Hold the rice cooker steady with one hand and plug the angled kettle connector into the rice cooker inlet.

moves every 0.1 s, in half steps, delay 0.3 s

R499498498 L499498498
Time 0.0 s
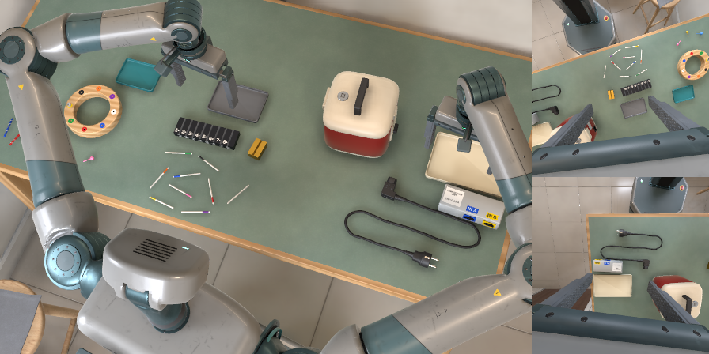C565 R572849419500600500412500548128e586794336 L436840461500600500412500548128e352786454

hold
L502500495499498498500
L509502490497496497500
L517504483493494494500
L526508474490492491500e510504504
L536510466487488488500e510504504
L544510459483484485500e510504504
L551510450481480484500e513508506
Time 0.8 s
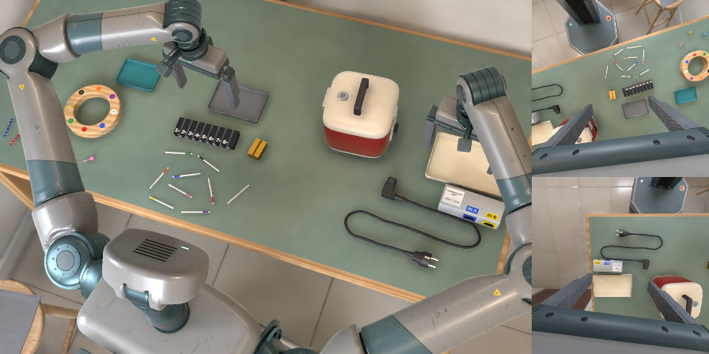C565 R572849419500600500412500548128e586794336 L437841460502600497411503546128e353786454

L559510442476476482500e516510507
L567508435471474481500e514512507
L574504427466470479500e521514509
L580500421460464479500e519518510
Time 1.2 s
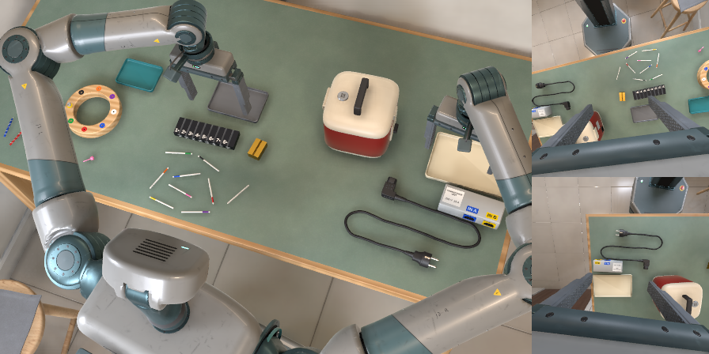C565 R572849419500600500412500548128e586794336 L445843453510599489408514536128e354787455

L585494417456460481500e521514509
L589486415450456481500e521516509
L593478414444452484500e521516509
L597470414437448486500e522522511
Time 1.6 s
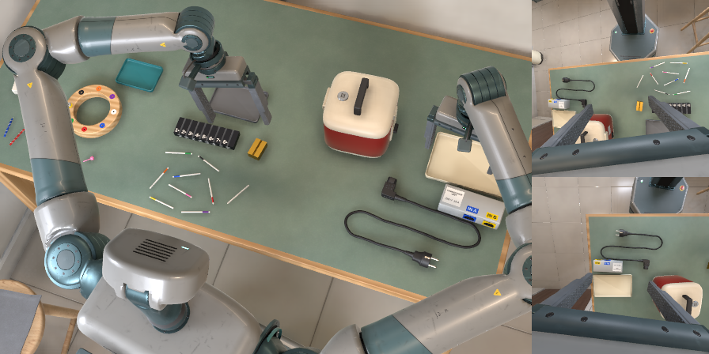C565 R572849419500600500412500548128e586794336 L457844442524593473405529515128e357789456

L601462417431444489500e526524511
L602454425426440493500e524530512
L603448435419436498500e526528511
L603442446415434502500e526530511
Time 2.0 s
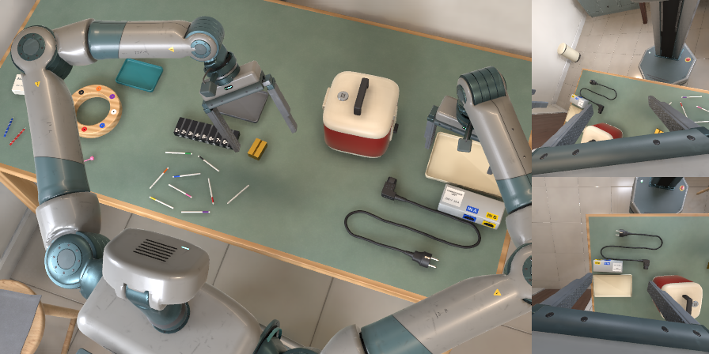C565 R572849419500600500412500548128e586794336 L473841428541579454409535479128e360791457

L603440461407432505500e528532510
L601440479402432509500e528534510
L601446499397430513500
L597452517394428516500
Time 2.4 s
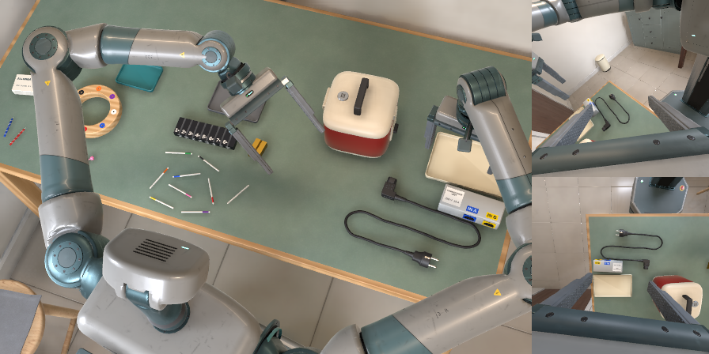C565 R572849419500600500412500548128e586794336 L490832417560555443425516436128e365794459

L594464536392428521500
L586478554389428523500
L579492568385428524500
L570508580381426526500
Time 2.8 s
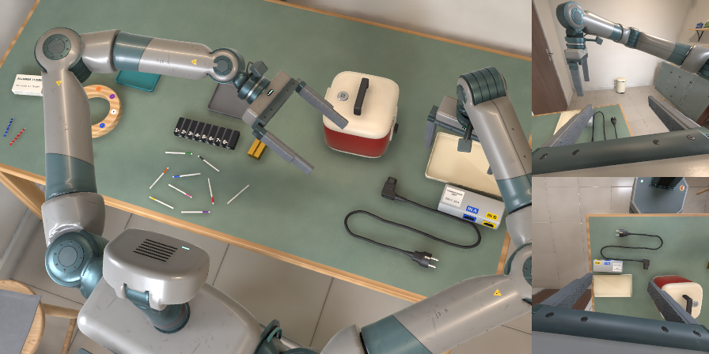C565 R572849419500600500412500548128e586794336 L507824417580529447457466417128e369798460

L558522587382426528500
L546536589379426526500e530528505
L535544587381426526500
L521550580384426522500
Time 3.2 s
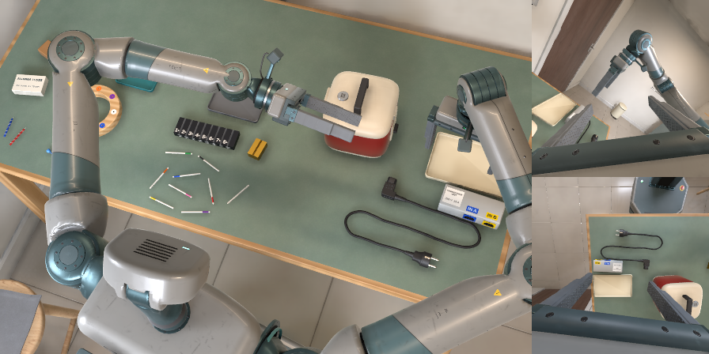C565 R572849419500600500412500548128e586794336 L520823428594514469495415447128e374803461

L509554572388428521500e536516503
L496556560393428517500e531506503
L483556550398430515500e530500501
L474558538404432512500e534502499
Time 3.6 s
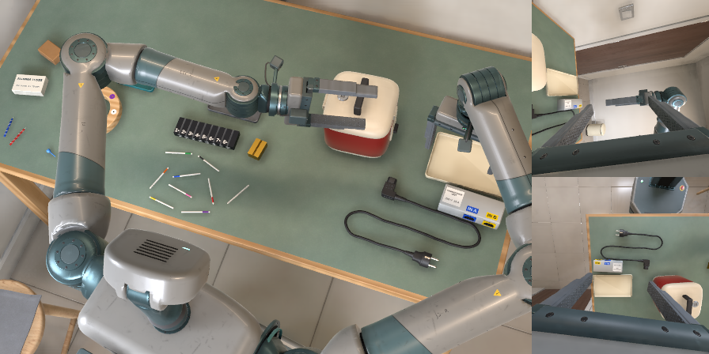C565 R572849419500600500412500548128e586794336 L526830442598518500518403515128e379806462

L467556530410432512500e534500499
L460556518416432512500e530494501
L452558510421434512500e530492499
L445556502427434512500e532494498
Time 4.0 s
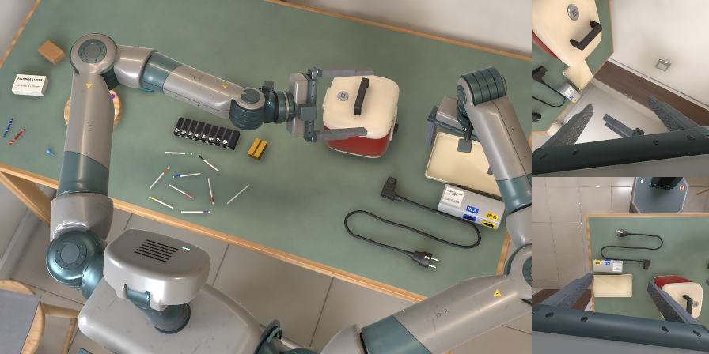C565 R572849419500600500412500548128e586794336 L524840450591533523507431572128e383807462

L439552498435434511500e529492497
L434550492442436512500e529492497
L431548489449438512500e527498498
L429542485453440512500e525498499
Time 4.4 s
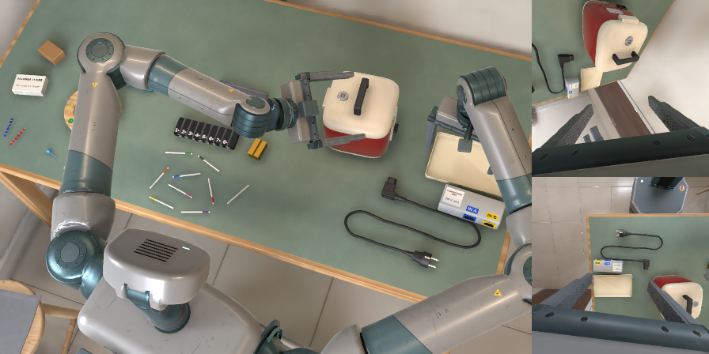C565 R572849419500600500412500548128e586794336 L517849453577553536479469593128e388806462

L428538481460442514500e525494499
L427534479467446513500
L430528480471450514500
L432522480477452511500
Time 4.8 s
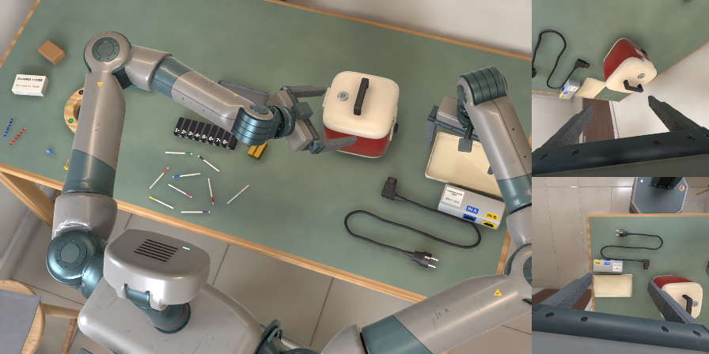C565 R572848419500600500412500548128e586794336 L506857451559569542447494585128e391805462

L436516480480456510500
L439514481485460510500
L444510484487464510500
L449508486489468511500
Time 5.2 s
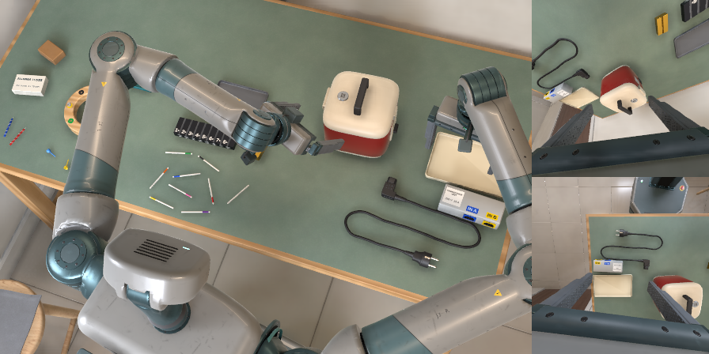C565 R572849419500600500412500548128e586794336 L495862448542579544425502567128e394805461

L456504487492474507500
L463502489494478507500
L470500490496482506500
L478500494498486505500
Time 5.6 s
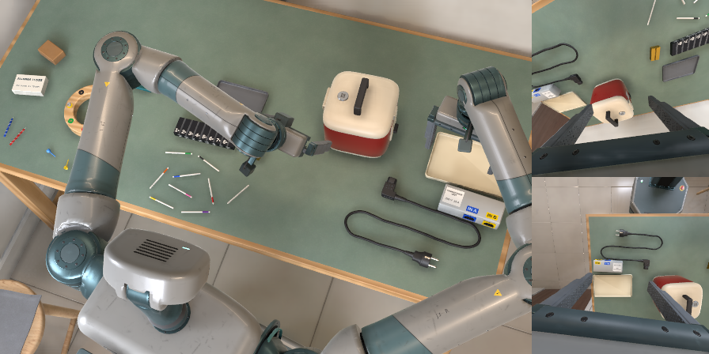C565 R572849419500600500412500548128e586794336 L486864445528585545413502550128e396804461

L485500495
hold
hold
L496498500
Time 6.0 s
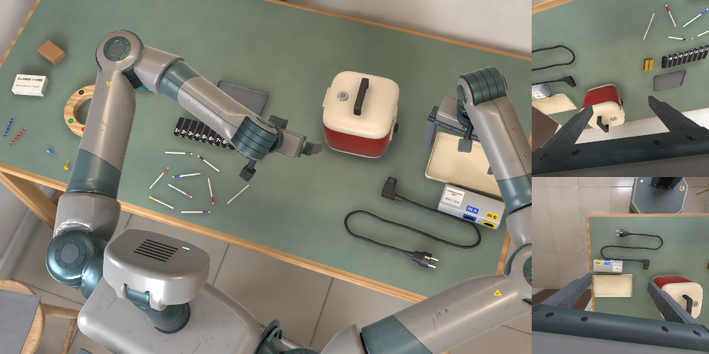C565 R572849419500600500412500548128e586794336 L482864444521586546409500541128e398804461

hold
hold
hold
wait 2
L495498498
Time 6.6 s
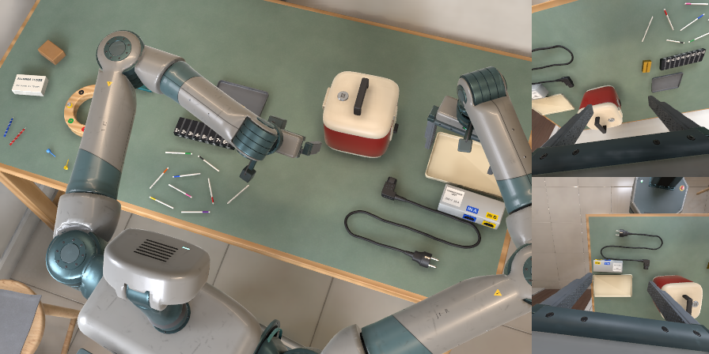C565 R572849419500600500412500548128e586794336 L481864444520586546408500540128e398804461

L495496498
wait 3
R484502513500498500460 L513506490500500500460
R468508532500496500460 L534516482500500500460
R445516563500494500460 L565532468500500500460
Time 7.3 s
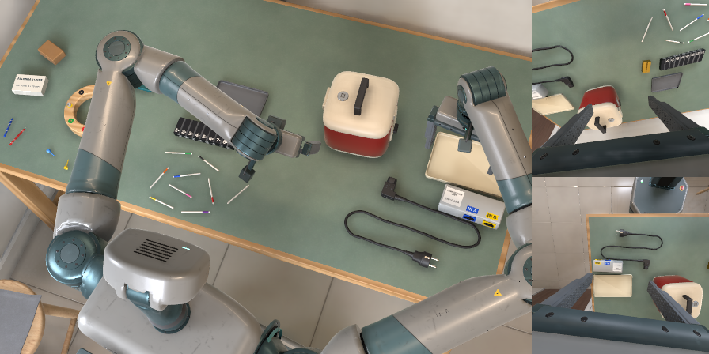C565 R572849419500600500412500548128e586794336 L480864444520586546408500540128e397803461

R426524585500492500460 L589546458500500500463
R413528601502490499462e443508611 L605556450e622538471
R406532606502488499500e435508612 L609560448e622540465
R405532607502488499500 L609564450e617546458
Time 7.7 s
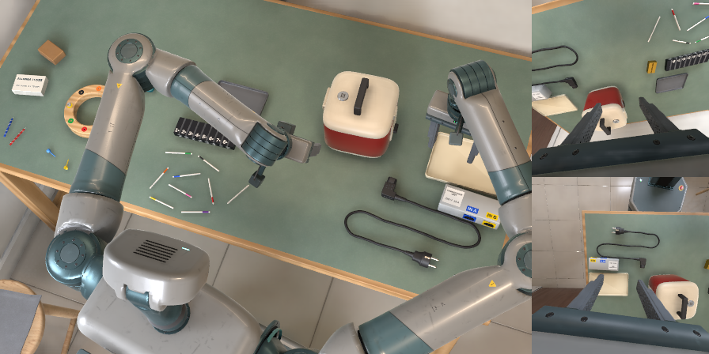C565 R565851427500600500411500545047e583795345 L489869440520587546408499540055e408807459

R405532607502488499500 L607566451e607548455
R405532607502490499500 L607572455e599556452
R406534606502488499500 L606578458e595556447
R406534606502488499500 L602584464e584558447
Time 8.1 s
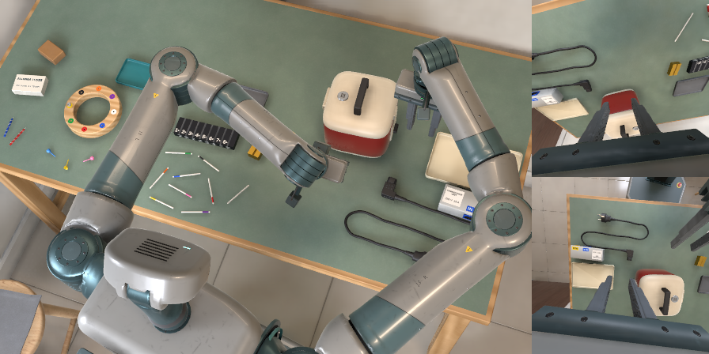C565 R550857445500600500408500539038e571796363 L508879432519587546408499540051e428813452

R408536605502488499500 L596590471
R412538599502490499500 L584592479
R421536589502492499500 L572590486
R437530568502492499500 L552574495
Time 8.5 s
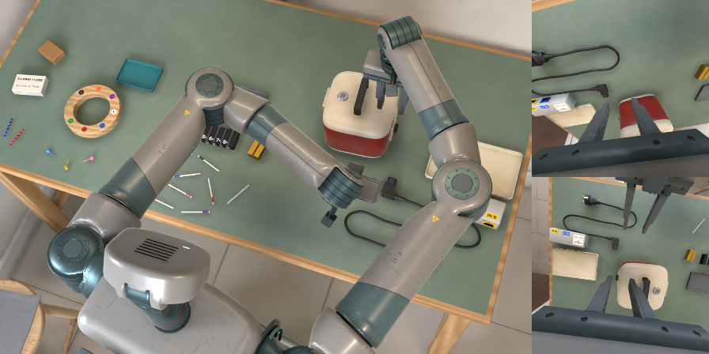C565 R536863463499600499406500533038e555800380 L525893426519587546408499540051e444822443

R456522547 L533554497
R475512525 L517530500
hold
L502502499499500498500
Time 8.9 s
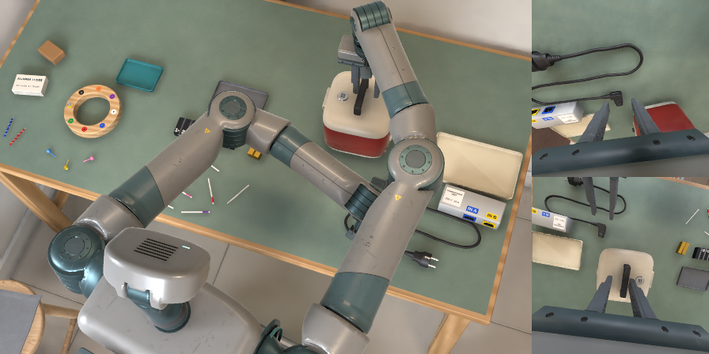C565 R525868476499600499404500529038e539804392 L535906424519587546408499540051e451831436

hold
hold
hold
L497498499
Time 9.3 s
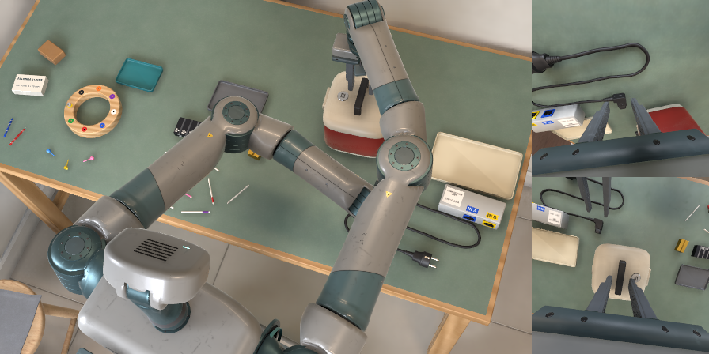C565 R523869477500600500404500528038e537805393 L536908424520587546408500540051e451833436

hold
R496496495
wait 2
R497496497
hold
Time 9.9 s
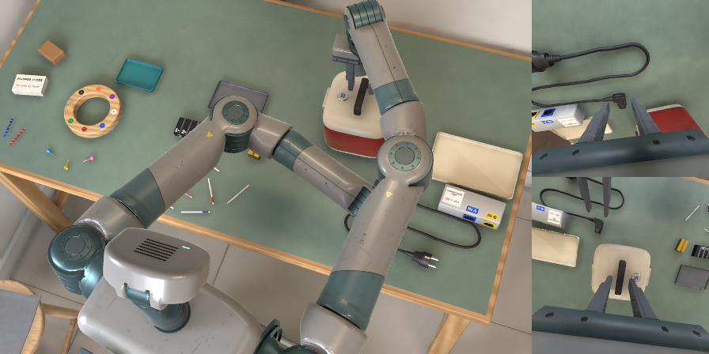C565 R523869477500600500404500528038e537805393 L536908424520587546408500540051e451833436

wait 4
R497516499 L502510506e505504496
R500536500 L507524512e504512494
R499554498 L509534518e502514495
R499558498 L509536518e502522493
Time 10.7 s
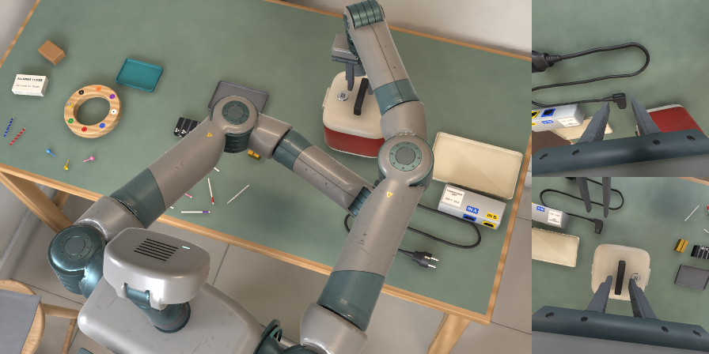C565 R523869477500600500404500528038e537805393 L536908424520587546408500540051e451833436

R499550498 L507530517
R497540499 L504524511
R497524497 L501516508
R497516497 L500508504
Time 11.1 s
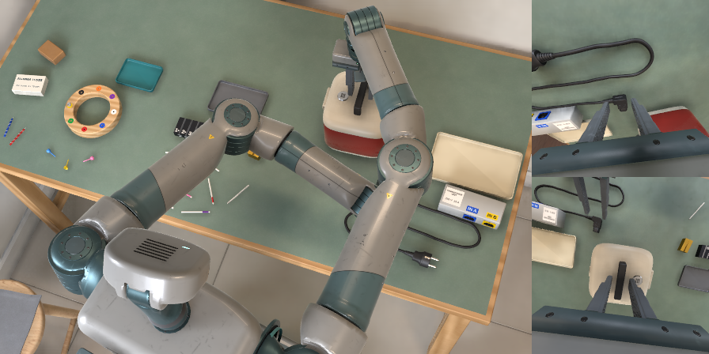C565 R523877478500600500404500528038e538810393 L538914427520587546408500540051e452836435

L499502503
hold
hold
R497498497500500500462 L498498501500500500460
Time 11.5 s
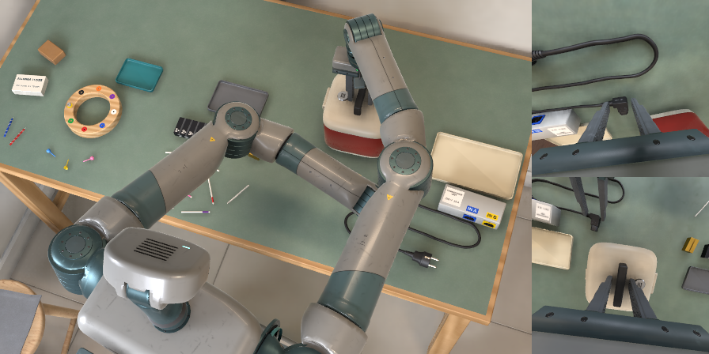C565 R523882478500600500404500528038e538812393 L539917429520587546408500540051e451837435

L497498499500500500460
L497500499500500500465
hold
R497498499
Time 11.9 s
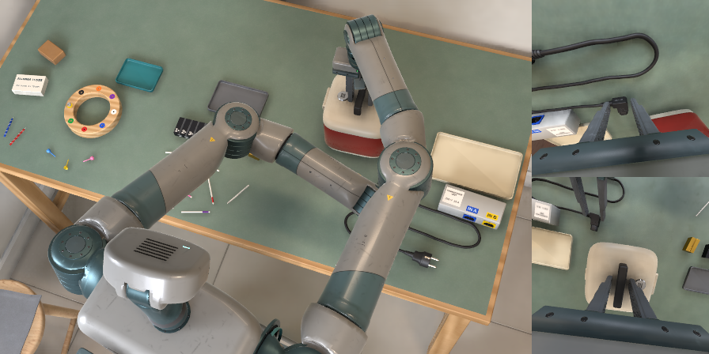C565 R523882477500600500404500528019e538812393 L539917429520587546408500540034e451837435

hold
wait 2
R497502499 L493480498
R497506499 L484460498
R497512497 L455438496500502500500
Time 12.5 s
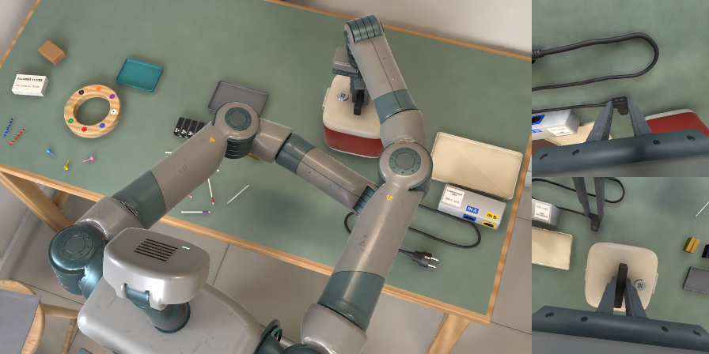C565 R523882477500600500404500528018e538812393 L539917429520587546408500540034e451837435

R497520497 L424428493e449452550
R497524497 L394436499499504503500
R497528499 L378446507499504503500
L371462521499504503500
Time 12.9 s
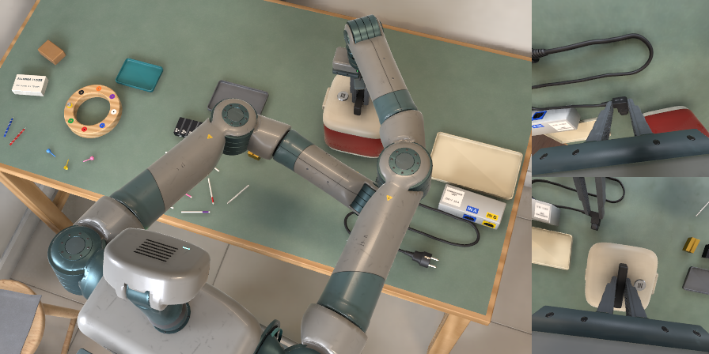C565 R523882478500600500404500528018e537812393 L535910428520587546409500541034e447833439

L370472535497506503500e386476565
L372482551497508503500e374472563
L376488562497510503500e364474558
R499530496 L384494576496512506500e357474552
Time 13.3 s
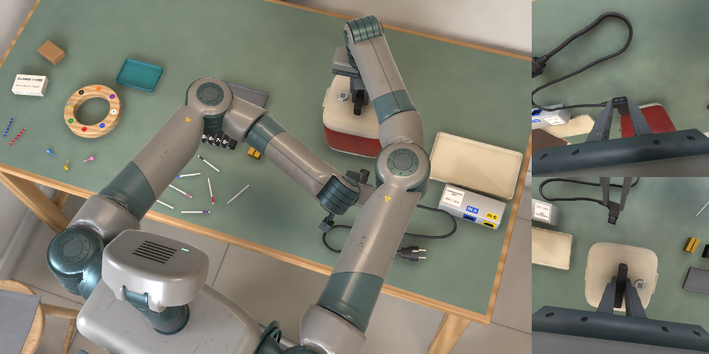C565 R523882478500600500404500528018e537813394 L516902430521587545410500543034e431827450

Re498512501 L394496585496516506500e354478543
L405498598496520506500e354472534
L417500606494526507500
L431504613494532507500
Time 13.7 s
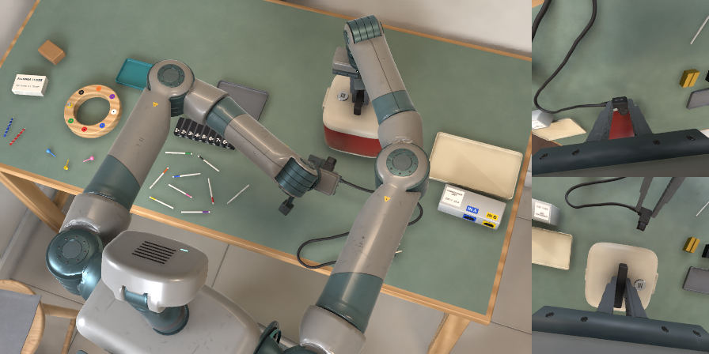C565 R523882478500600500404500528018e537813394 L496900440522588542413499548034e409823459

R497530497 L448504613493536505500
L467502584495528504500
hold
hold
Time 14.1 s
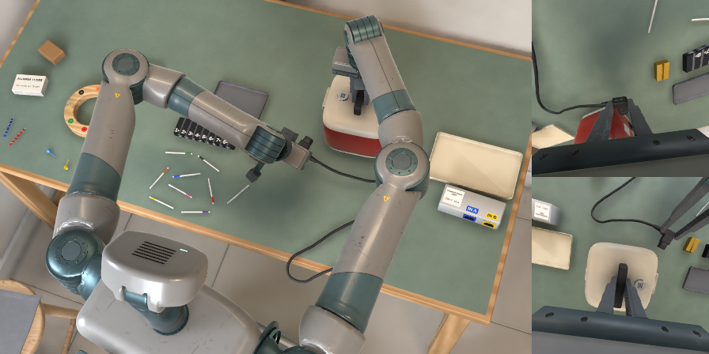C565 R523882478500600500404500528018e537812393 L482900458525590536421498561034e386819462

hold
R499530496
hold
hold
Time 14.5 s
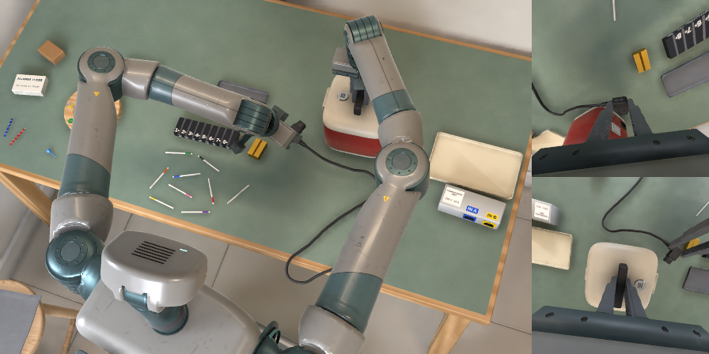C565 R523882478500600500404500528018e537812394 L480900466527591532427498569034e381818462

hold
R497530497 L503502501
hold
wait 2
R497506497 L502502506499508498500
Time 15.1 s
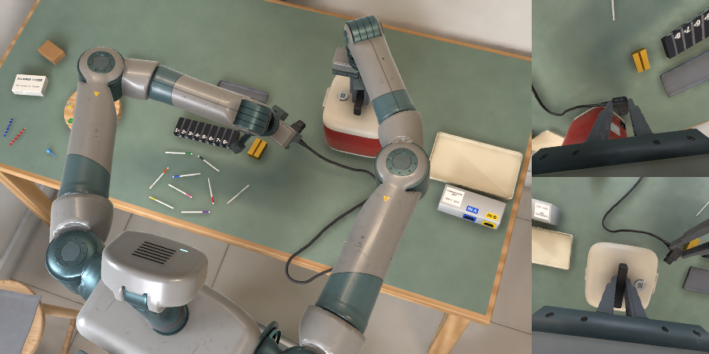C565 R523882478500600500404500528018e537812394 L480901466527591532427497569034e381818462

R497486497 L504504509499514498500
R497480497500494500500 L504506516500520496500e480498499
R497480497500486500500 L504506516500526496500
R496480495500474500500 L503506518502532495500
R498480494500466500500 L504506520502536495500
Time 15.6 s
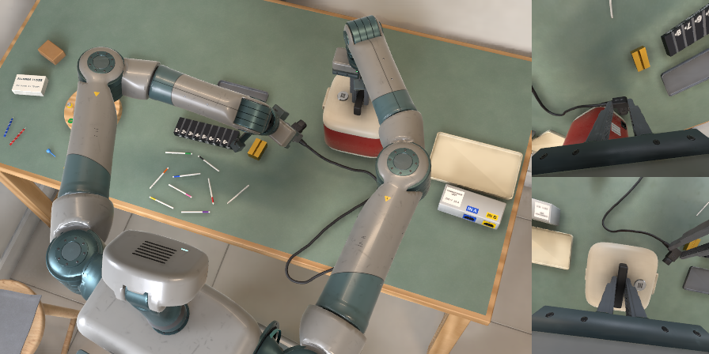C565 R523882478500600500404500528018e538812393 L480902467529591530430498572034e379819462

R500482494500460500500 L503510525502538495500
R500488496502460499500 L506512526502540495500
R500482496500468500500 L505514528500542494500
R500484496500476500500 L504514526500542494500
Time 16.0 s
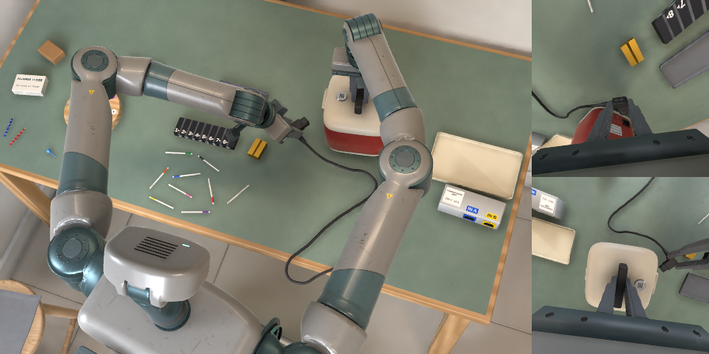C565 R523881478500600500401500514018e538811393 L481903471536590525444499583034e375818462

R499490496 L504512526502542493500
R499502496 L503510525502540495500e500506500
R500508496e493510505 L504510522502536495500e503510501
R500508496e493510505 L506508519502532495500e507512502
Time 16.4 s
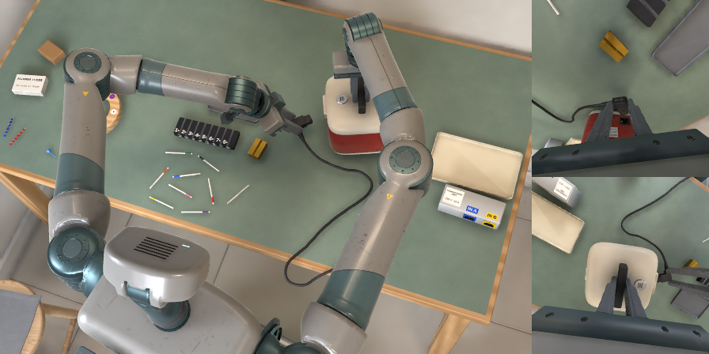C565 R523880478500600499400500495018e538811393 L482906476544589515466501594034e371819462

R502506495e496508506 L504506516502528495500
R500510496e490514506 L503504512502524495500
R500514496500500500500e490514506 L501502508
R501518497e488512507
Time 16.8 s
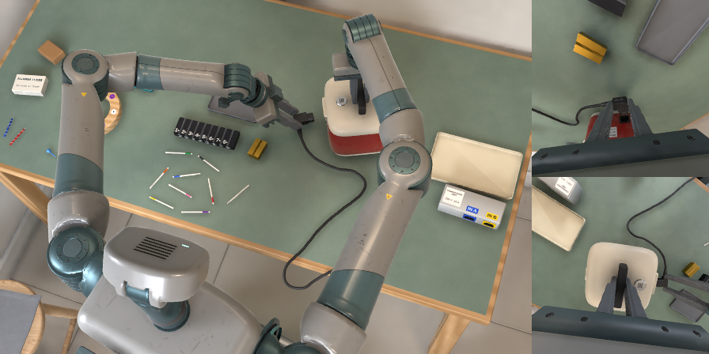C565 R523882478500600500400500494018e538812393 L483908480548587507485501599034e370820462

Re490516506
R500520496
hold
hold
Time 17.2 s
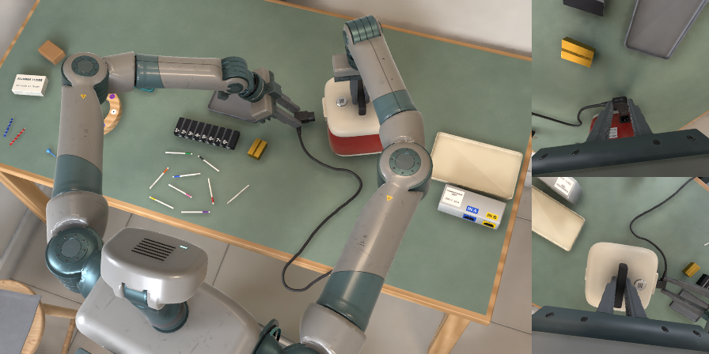C565 R523882478500600500400500494018e538812393 L483908482551586503493500600034e370822461

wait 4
L503498497501502502500
hold
hold
hold
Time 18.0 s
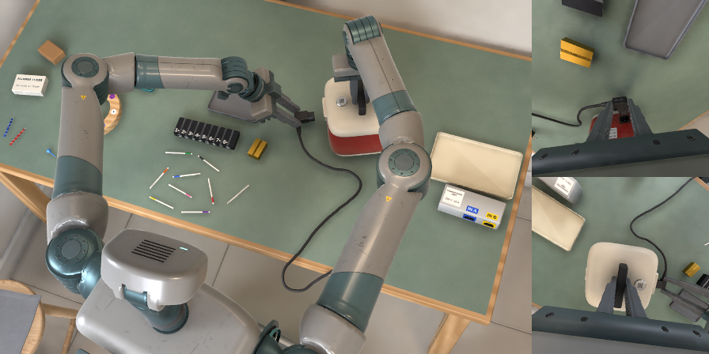C565 R523882478500600501400500494018e538813393 L483908482551586503493500600034e370822461

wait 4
L509496501496502501500
L520494501495504504500
L528492500495506504500
L532496498
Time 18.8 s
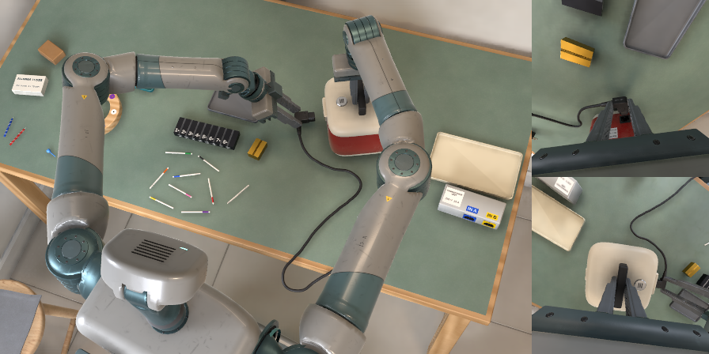C565 R523882478500600501400500494018e538813393 L483908482550587503494500600034e371822462

L527496498
L520498501500500500500
L515498500
L511500500
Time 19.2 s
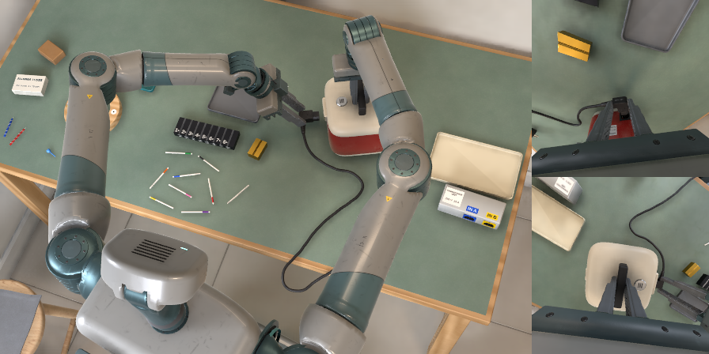C565 R523882478500600501400500494018e538813393 L487908482548588500496502600034e376822462

L508498499
L508498499
L508498499
L511498500
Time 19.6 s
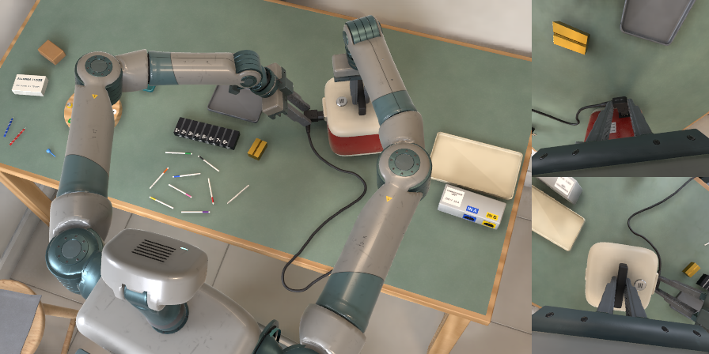C565 R523882478500600501400500494018e538813393 L489908482548587500496502600034e378822462

L508500499
hold
hold
R499520496 L508500499
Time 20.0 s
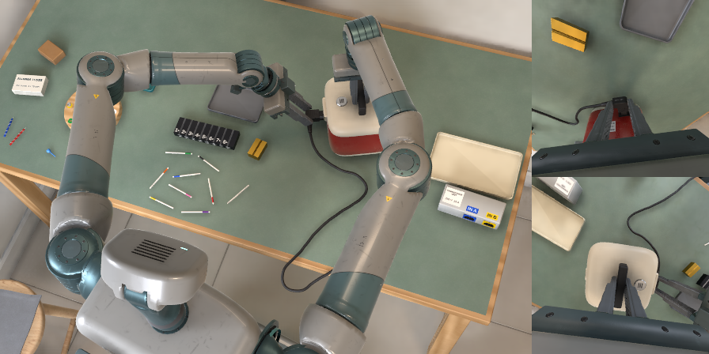C565 R523883478500600501400500494018e538813393 L491907482548587500496502600034e379822462

R499522496 L517500500501500497500
R497524497e491510506 L523500499
R497526497e490514506 L528500500500500496500
R494528496e490514506 L532500500500500494500
R494530496e491518504 L535500501
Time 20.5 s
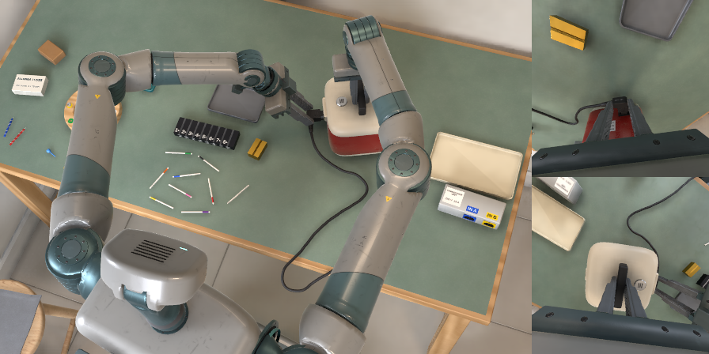C565 R523883478500600501400500494018e538813393 L491907482548588500496502600034e380823462

R492532497e491518504 L537500500501502491500
R492534497e491522504 L539500502
Re491520506 L535500501
R490534497 Le517506500
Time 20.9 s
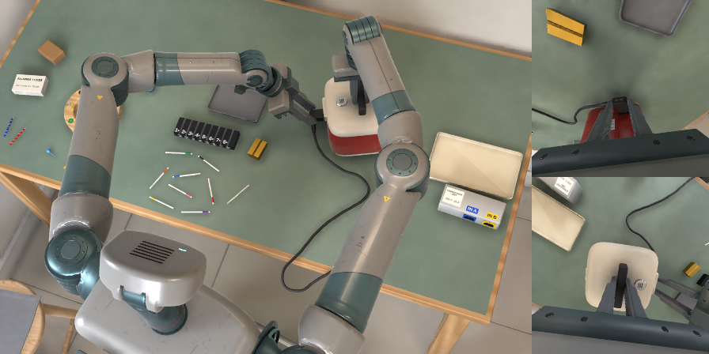C565 R523883478500600501400500494018e537813393 L493908482549587500496502600034e383823462

hold
R492534497
hold
hold
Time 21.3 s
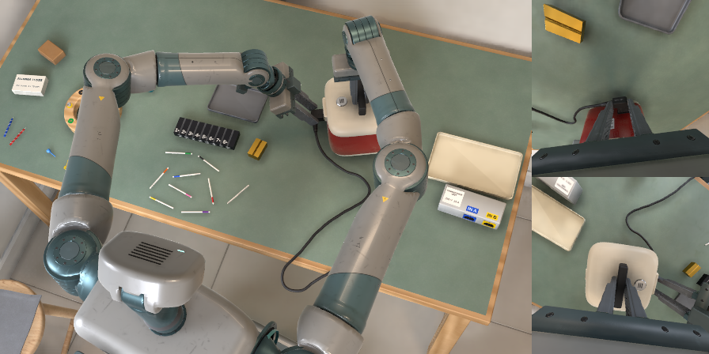C565 R523883478501600501400501494018e537813394 L494908482549587500496502600034e383823462

R494528496 L522498500502500495500
R497522497 L511498500502500499500
R499512496 L502498499
R499504496 L497498497
R500504496 L497498497
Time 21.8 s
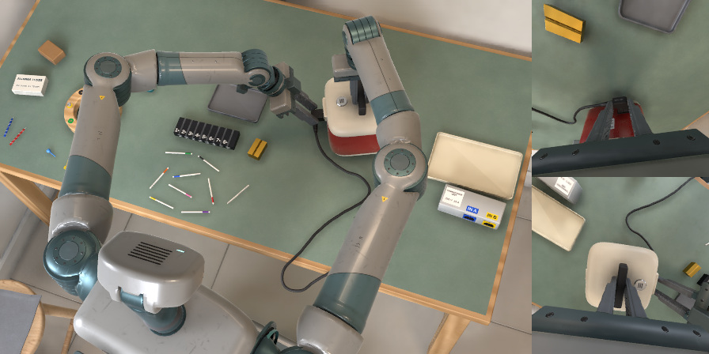C565 R523883478501600501400501494018e537813393 L494908482548588500496502600034e384822462

L497498497
R500502496 L495498498
L495498498500502500500
hold
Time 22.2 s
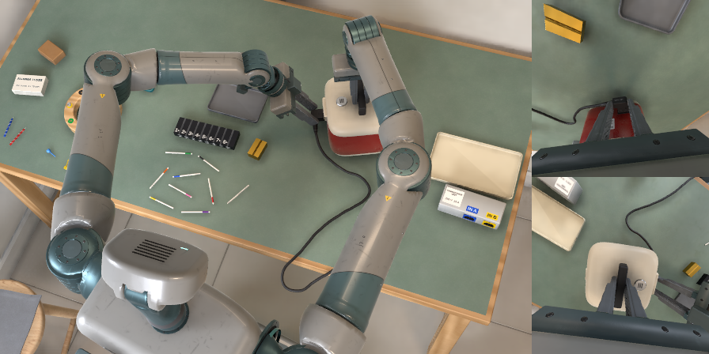C565 R523883478500600501400500494018e538812393 L494908482548587501496502600034e382822462

hold
hold
R500496496 L497498497
R502496495498498501520 L501498497500500500522
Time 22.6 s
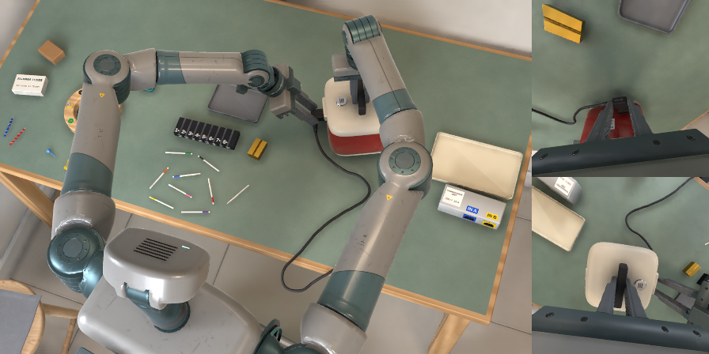C565 R523882478500600500400500494018e538812393 L494908483549587500496502600034e382822462

hold
R500498494
L501500497
R500498496 L501498497
R500488496 L494486496
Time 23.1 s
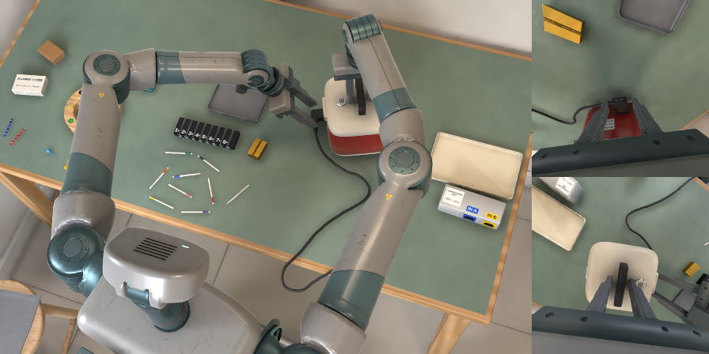C565 R523882478500600500400500494038e537812393 L493908483549587501496502600056e382822462

R500472496 L485470495
R500448496 L470446488
R499428492 L458426480e457458500
R495418472 L448410467
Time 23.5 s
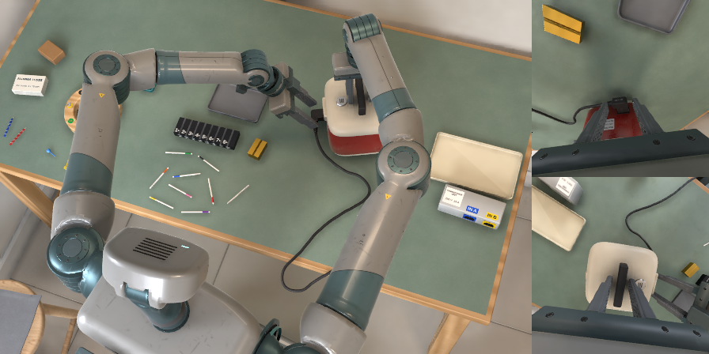C565 R523881478500600499400500494038e537811393 L493907483549587500496502600056e381821462

R490420448 L444406456
R489434423e566458455 L452420455
R487446413 L466440462e465468494
R488462421 L482466475
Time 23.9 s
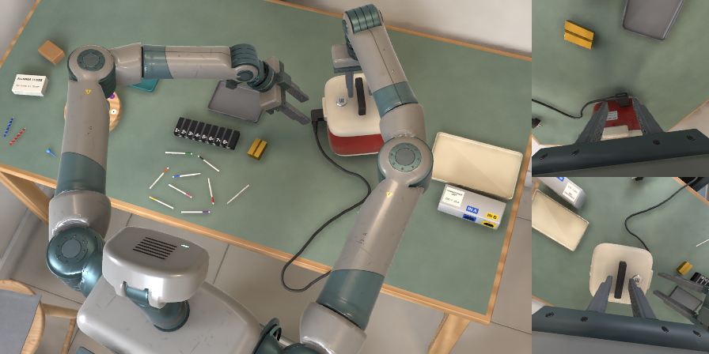C565 R522870476500600500400500494038e541804391 L486895480549587501496501600056e371813462

R491476439
R493488462
hold
L499498498
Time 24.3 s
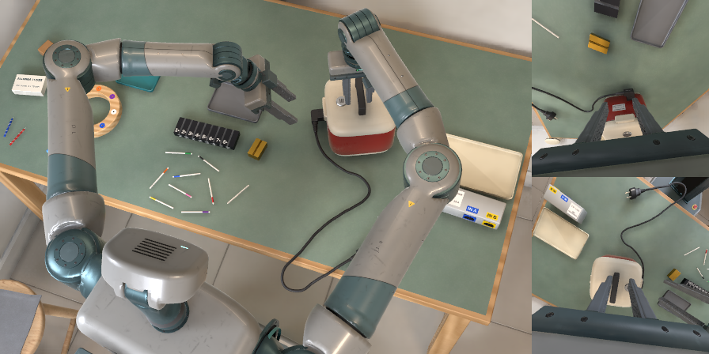C565 R520862464501600500400501494038e552798383 L481886474549587501496501600056e365809461

hold
hold
hold
hold
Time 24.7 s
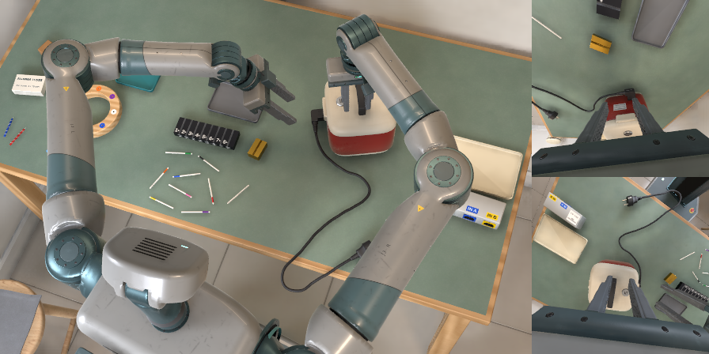C565 R520861460500600500400500494038e553798382 L480886474549587500496502600056e365809461

hold
R503500497
hold
hold
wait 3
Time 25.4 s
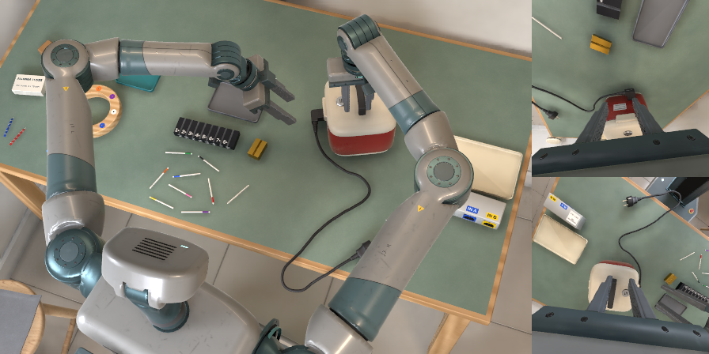C565 R520861460500600499400500494038e553798382 L480886474549587500496502600056e365809461

hold
hold
hold
hold
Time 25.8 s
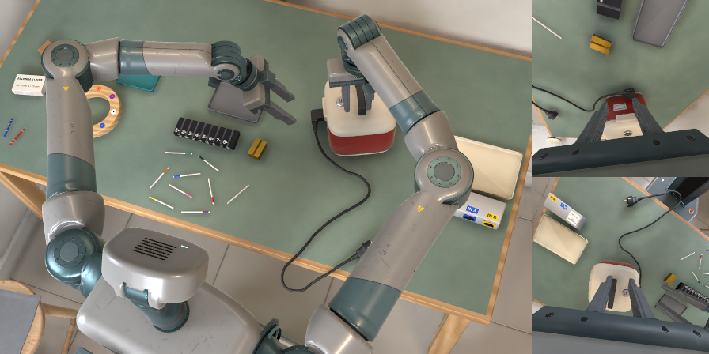C565 R520861460500600499400500494038e553798382 L480886474549587500496502600056e365809461

hold
hold
hold
hold
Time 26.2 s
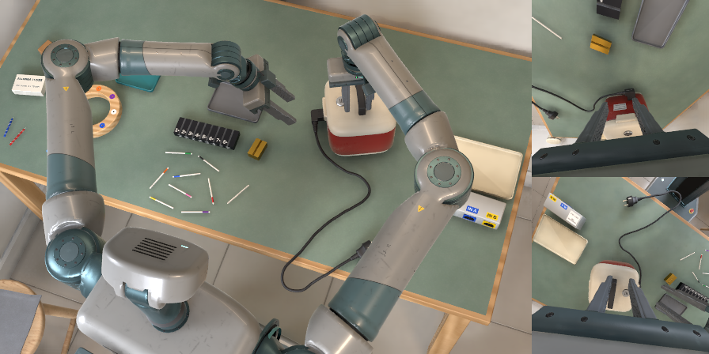C565 R520861460500600499400500494038e553798382 L480886474549587500496502600056e365809461

done
